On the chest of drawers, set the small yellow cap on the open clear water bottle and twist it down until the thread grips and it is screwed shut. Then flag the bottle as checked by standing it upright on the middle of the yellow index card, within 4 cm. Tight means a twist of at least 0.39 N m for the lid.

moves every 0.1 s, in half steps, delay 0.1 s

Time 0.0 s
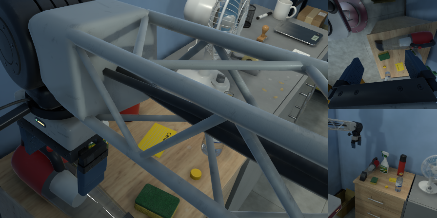C539 R476593328500600500419500559094e581524213

hold
R504504505500496500500
R512510512500490500496
R527522525500478500500
R541532540500466500495
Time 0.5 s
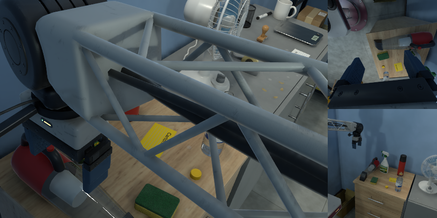C539 R478594330500600500416500555090e581524213

R557544555500454500500
R572556568500442500495e477512507
R580562575500436500500e473516513
R580564577502434499496e470512521
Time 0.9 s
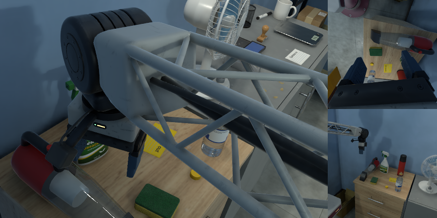C539 R491604342499600500402499520081e577525214

R583564578502432499500e469508528
R583564578502432499495e470508536
R581564579502432499500e471510542
R581562579502434499496e473510550
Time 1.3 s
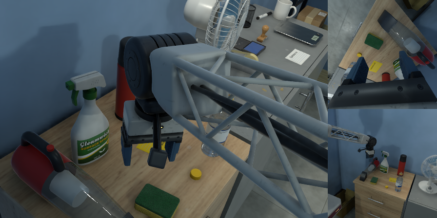C539 R508618359499600500405499470072e570528220

R580564575502436499500e475512556
R577566574502440499497e480514560
R573570570501446497500e483516563
R568574565501452497497e487518566
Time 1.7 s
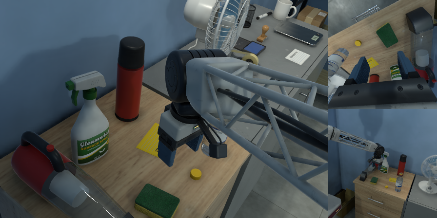C539 R525632376499600500428499430065e565530232

R560576558502464499500e490520564
R552582551500476500500e491524562
R544582541502486499500e494510562
R533576533e495494564
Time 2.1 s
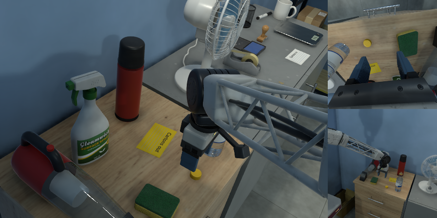C539 R538649387500600499447499415062e562534246

R523562525e496494553
R516542515500500500500e497496537
R508524507e499496522
hold
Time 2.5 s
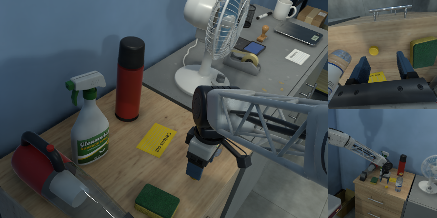C539 R542661392500600500448500414062e561534257

R501502502
hold
hold
R500506504500500500497
R501518513
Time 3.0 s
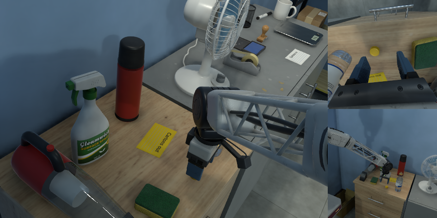C539 R542662392500600500448500414062e561533258

R505534524
R506548531500500500490
R504556527
R503554521e494500554
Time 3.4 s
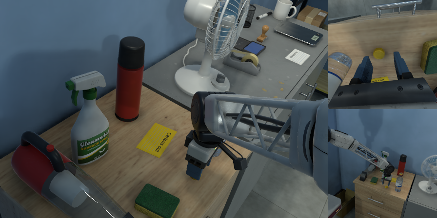C539 R543670397500600500448500414050e561536265

R501542513e495492542
R500528504
R500512500
hold
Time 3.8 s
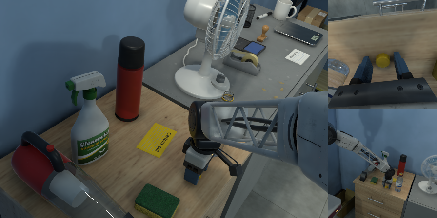C539 R543678400500600500448500414050e560536274

hold
R500500500500500500460
R500500500500500500460
R500500500500500500460
R500500500500500500460
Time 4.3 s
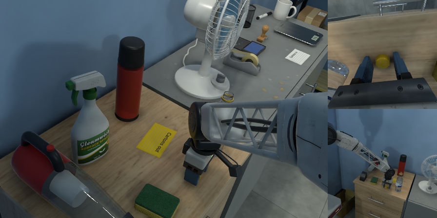C539 R543678400500600500448500414040e560536274

hold
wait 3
R500488500
R500474500
R500448500
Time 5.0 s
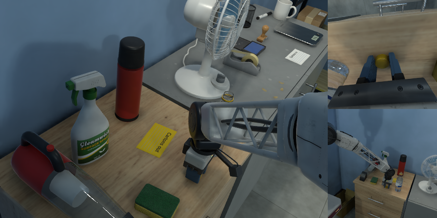C539 R543677400500600500448500414031e560536274

R500424500
R501396502500494500500
R501380502500484500500e506466451
R503372505500464500500e507468453
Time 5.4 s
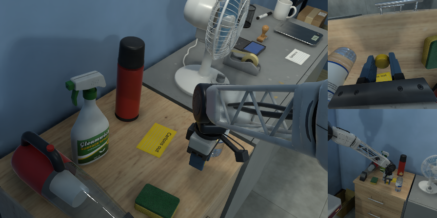C539 R544662400500600500450500413031e561530267

R506372508500444500500e505468460
R508374512500426500500e505468469
R510382513500416500500e504472476
R514402520500414500500e503478492
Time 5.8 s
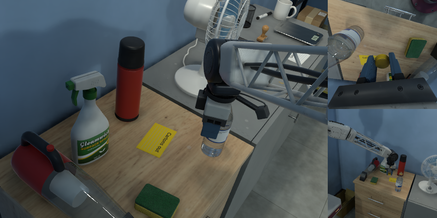C539 R545634401500600500487500401031e562523258

R520426528500414500500e503486507
R526454536499412498500e502494523
R532474545500412500500e503500534
R535492550500414500500
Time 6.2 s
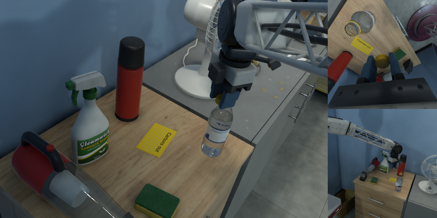C539 R549617407500600500550500413031e563520258

R535500552500414500500
R536506547500420500500
R531508543502432499500
R519514526502456499500
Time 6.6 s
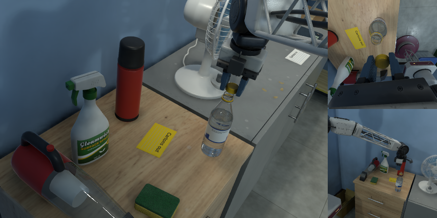C539 R556616418500600499591500459031e563520269

R508518512500480500500
R502514504
hold
hold
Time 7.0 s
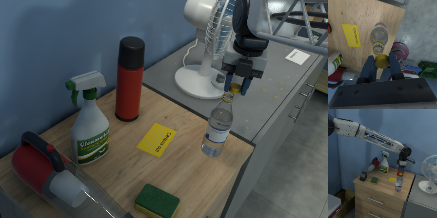C539 R559619422500600500598500479031e564521273

R498506505
R495516513
R492526517e498516519
R494530516
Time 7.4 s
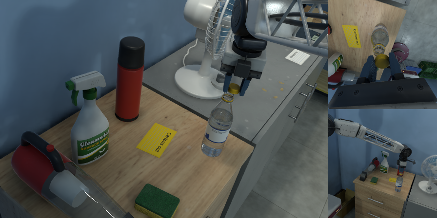C539 R559620422500600500598500479031e564522275

R498528510
R499522503
R500518500502504499500
R499522498502510499500
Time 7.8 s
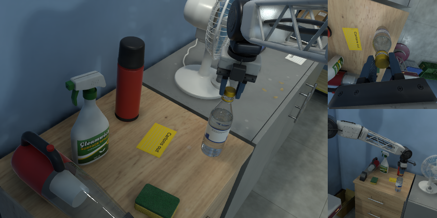C539 R558625425500600499598500479031e563524277

R499524498500524500500
R499526498500542500500
R502526499499568498500
R502526499499588498500e500510504
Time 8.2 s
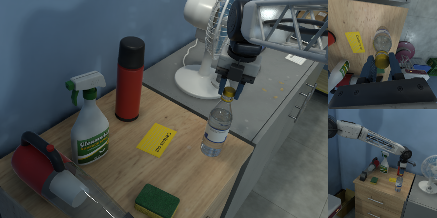C539 R557625425499600500594501467031e563524277

R503526496499596498500e500512504
R503524496496598497500e498508505
R501512497497598499500e500504504
R501512497498598501500e500504504
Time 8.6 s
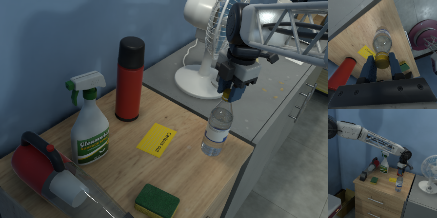C539 R557627425500600501548501413031e563525277

R501512497498598501500e500502504
R501512497498598501500e500502504
R501512497498596501500e500504504
R499512498498596501500e500504504
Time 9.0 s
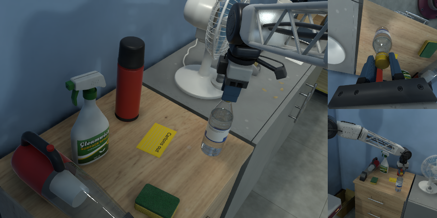C539 R558627425500600501478501402031e563525277

R499512498498598501500e500502504
R501512497498598501500e500502504
R502512499500598500500e499504503
R499512498500598500500e499504503
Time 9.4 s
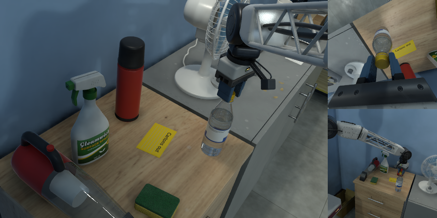C539 R558627425500600501419500441031e563525277

R499512498498598501500e500502504
R501510497498598501500e500502504
R502510499500598500500e499504503
R501510497499596498500e499504503
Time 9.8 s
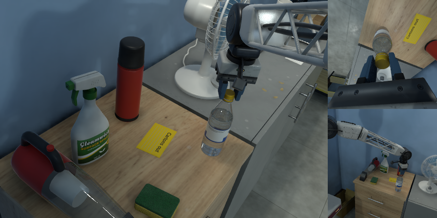C539 R557627425499600500400499509031e563525277

R501510497497596499500e500502504
R501510497500598500500e499502503
R499510498500594500500e499502503
R500506500498582501500e499502503
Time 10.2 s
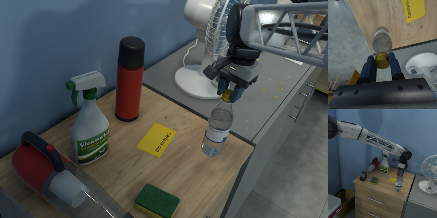C539 R558627425500600501431499572031e563525277

R500504500498560501500
R499504498500532500500
hold
hold
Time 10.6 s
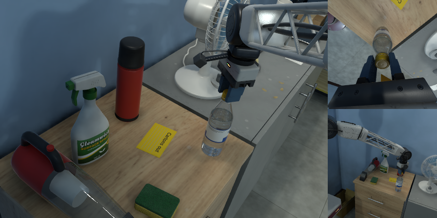C539 R557627425500600501469499595031e563525277

R500504500498500501510
R500504500498500501509
hold
hold
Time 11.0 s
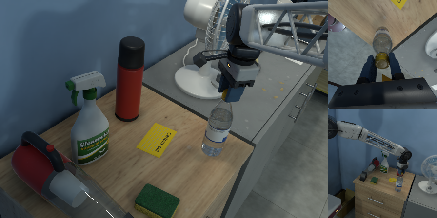C539 R557627425500600500469500595031e563525278

hold
hold
hold
R500488500
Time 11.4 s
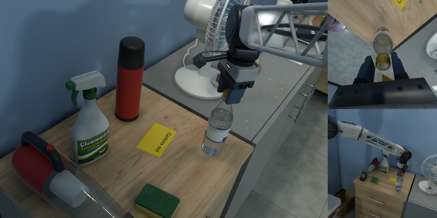C539 R557628425500600500469500595040e563525278

R500478500
R500478500
R500486500
R500492500
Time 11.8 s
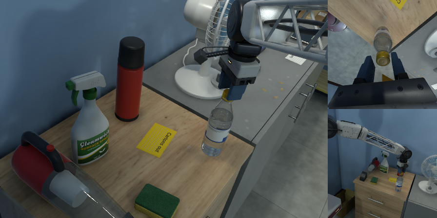C539 R557625425499600500469500595040e563524277

hold
R500500500500500500481
hold
hold
hold
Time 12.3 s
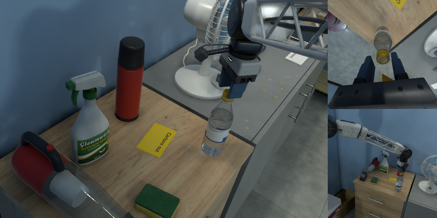C539 R557624425499600500469500595040e563524277

hold
hold
hold
R500506500
R502514499
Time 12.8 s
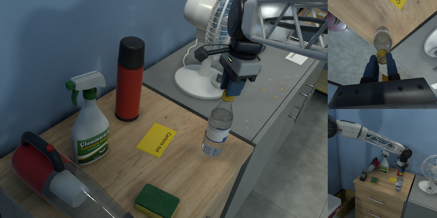C539 R557624425499600500469500595021e563524277

R502522499
R501532497
R500540496
R500548496
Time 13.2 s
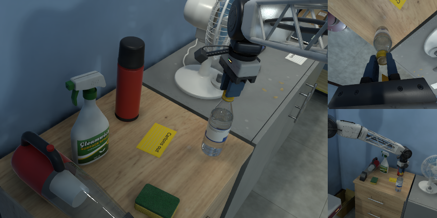C539 R557624425499600501469499595021e563524277

R500552496497512499500
R500554496497530499500
R500554496498556501500e501518511
R502554495498580501500e501520511
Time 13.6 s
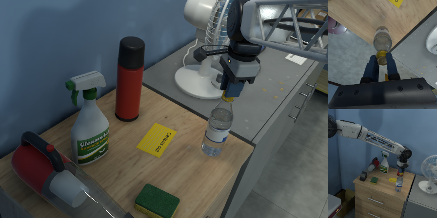C539 R557624425500600501479499598021e563523277

R502554495498592501500e500516513
R502554495498596501500e500514513
R502554495497572499500
R502554495496534500500
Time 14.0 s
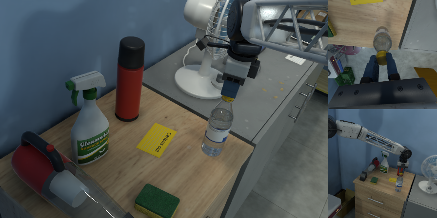C539 R557625425500600502541499591021e563524276

hold
hold
R501554493498518501500
R501554493498530501500
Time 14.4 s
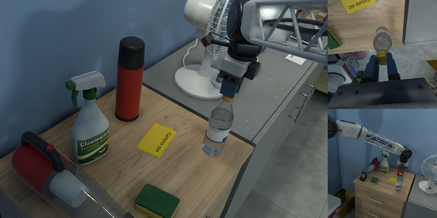C539 R557625425500600501554499584021e563524277

R499554494497522499500
R499554494496510500500
R497554495496504502500
hold
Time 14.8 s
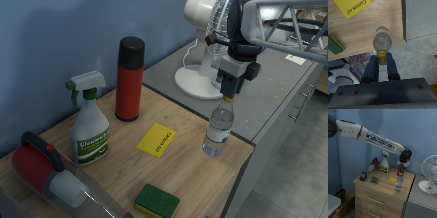C539 R558625425501600501565499576021e563524277

R497554495498504501500
R497554495498518501500
R497554495498528501500
R498554496498522501500
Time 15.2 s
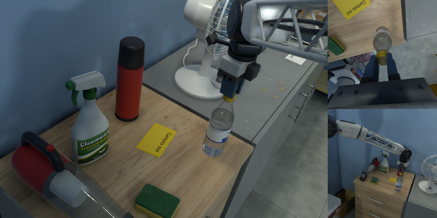C539 R558625425500600501567499575021e563524277

hold
hold
R500554496498518501500
R500554496498532501500
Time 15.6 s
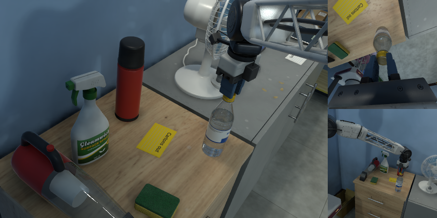C539 R558625425500600501575499567021e563524277

R500554496498524501500
hold
hold
R500554496498520501500
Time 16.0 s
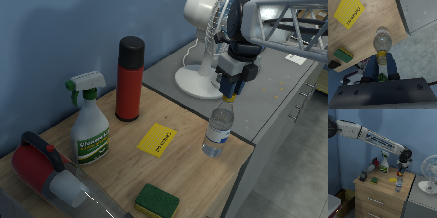C539 R558625425500600501583499556021e563523277

R500554496498534501500e499520512
R500554496498526501500
hold
hold
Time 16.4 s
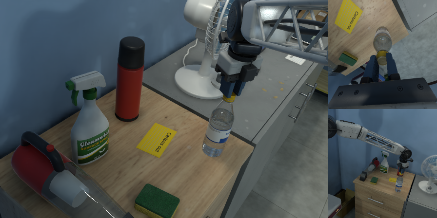C539 R558625425500600501590499544021e563524276

R498540496
R499526498
R499510498
R500496500498502501522
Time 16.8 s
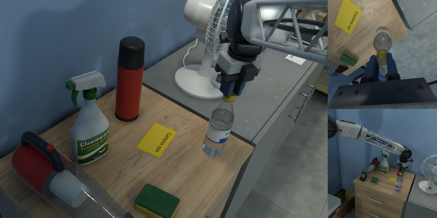C539 R558625425500600501590499543021e563524277

R500494500
hold
R500498500
hold
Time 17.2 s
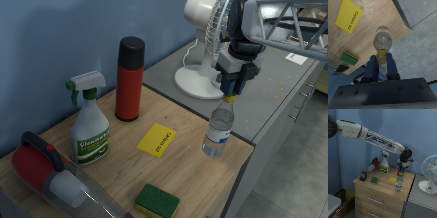C539 R558624425500600500591500542021e563524277

hold
R500502500
R500512500
R500520500
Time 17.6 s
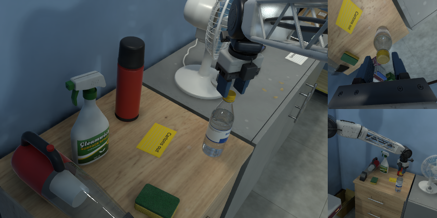C539 R558624425500600500591500542043e563524277

R500518500
R500510500
R500504500
hold
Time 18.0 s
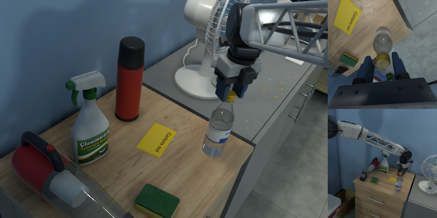C539 R558627425500600500591500542043e563524278

R500500500500500500460
R500500500500500500460
R500500500500500500460
R500500500500500500463
hold
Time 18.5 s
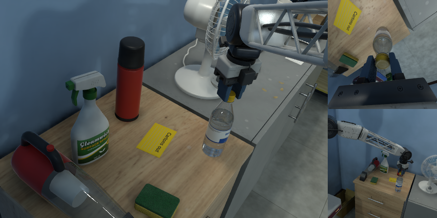C539 R558627425500600500591500542031e563524278

hold
hold
hold
hold
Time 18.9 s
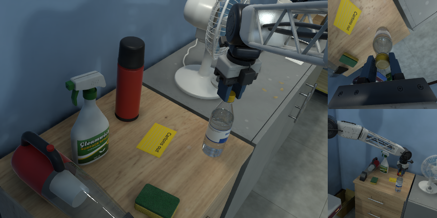C539 R558627425500600500591500542031e563524278

hold
R500492500
R498482501
R486468502
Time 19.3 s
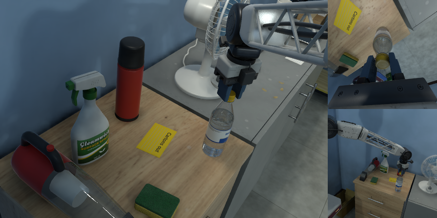C539 R558627425500600500591500542031e563524278

R469464504
R442470507500498500500
R419484511500496500500e480506509
R407492515501496502500
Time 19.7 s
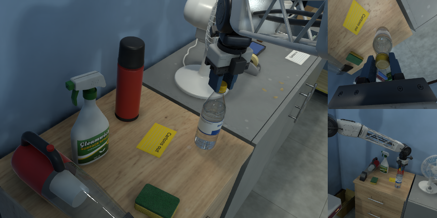C539 R548621426500600500590500543031e562523277

R403498515501496502500
R405496514
R411496513500498500500
R424498512500498500500
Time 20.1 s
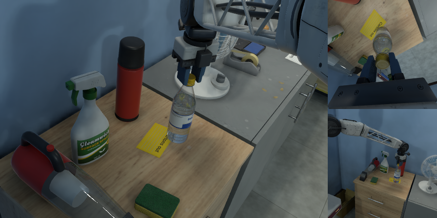C539 R528620429500600500589500545031e556524281

R438504509500498500500
R462504504500498500500
R483508501e495512504
R496504500
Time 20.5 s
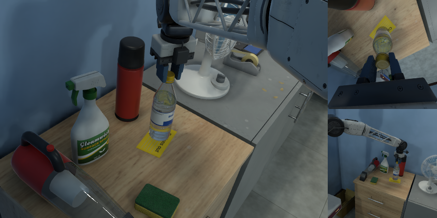C539 R517621430500600500589500546031e552525285

hold
hold
R500498500
R500500500
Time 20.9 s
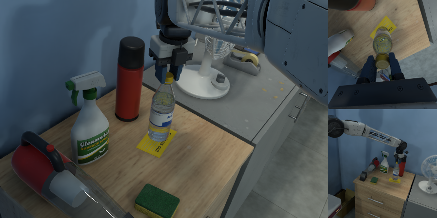C539 R516622430500600500588500547031e552526285

R500508500
R500516500
R500520500
R500516500
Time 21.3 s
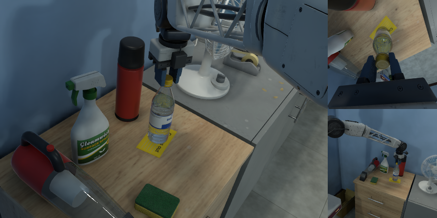C539 R517625430500600500589500547031e552527286

hold
R500500500
hold
hold
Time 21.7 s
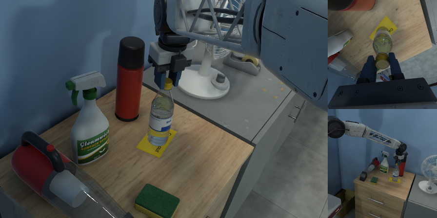C539 R517627431500600500589500547031e552527286

R500500500500500500520
hold
hold
hold
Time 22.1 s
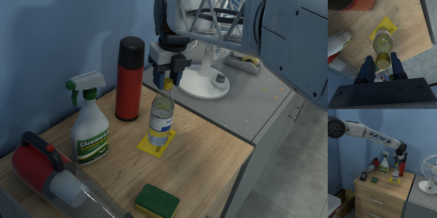C539 R517627431500600500589500547045e552527286

hold
hold
R500498500500500500503
R500488500
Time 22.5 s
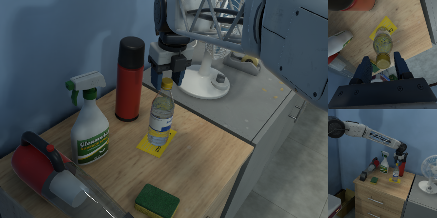C539 R517627431500600500589500547054e552527286

R500472500500500500509
R500448500
R500426500500500500506
R500416500
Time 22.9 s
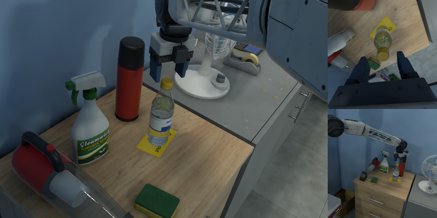C539 R517618430500600500589500547068e552525285

R500418500
R500438500
R500460500e501498493
R500484500
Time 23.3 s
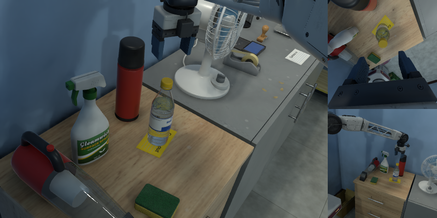C539 R517603430500600500589500547069e553520282

hold
hold
hold
hold
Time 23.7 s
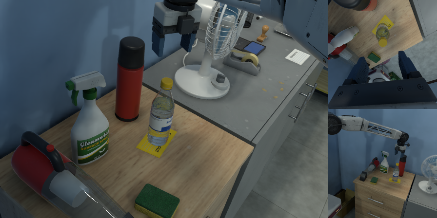C539 R517602430500600500589500547069e553521281

hold
hold
hold
hold
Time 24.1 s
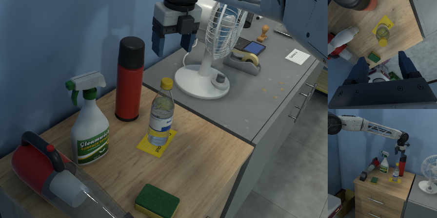C539 R517602430500600500589500547069e553521281

done
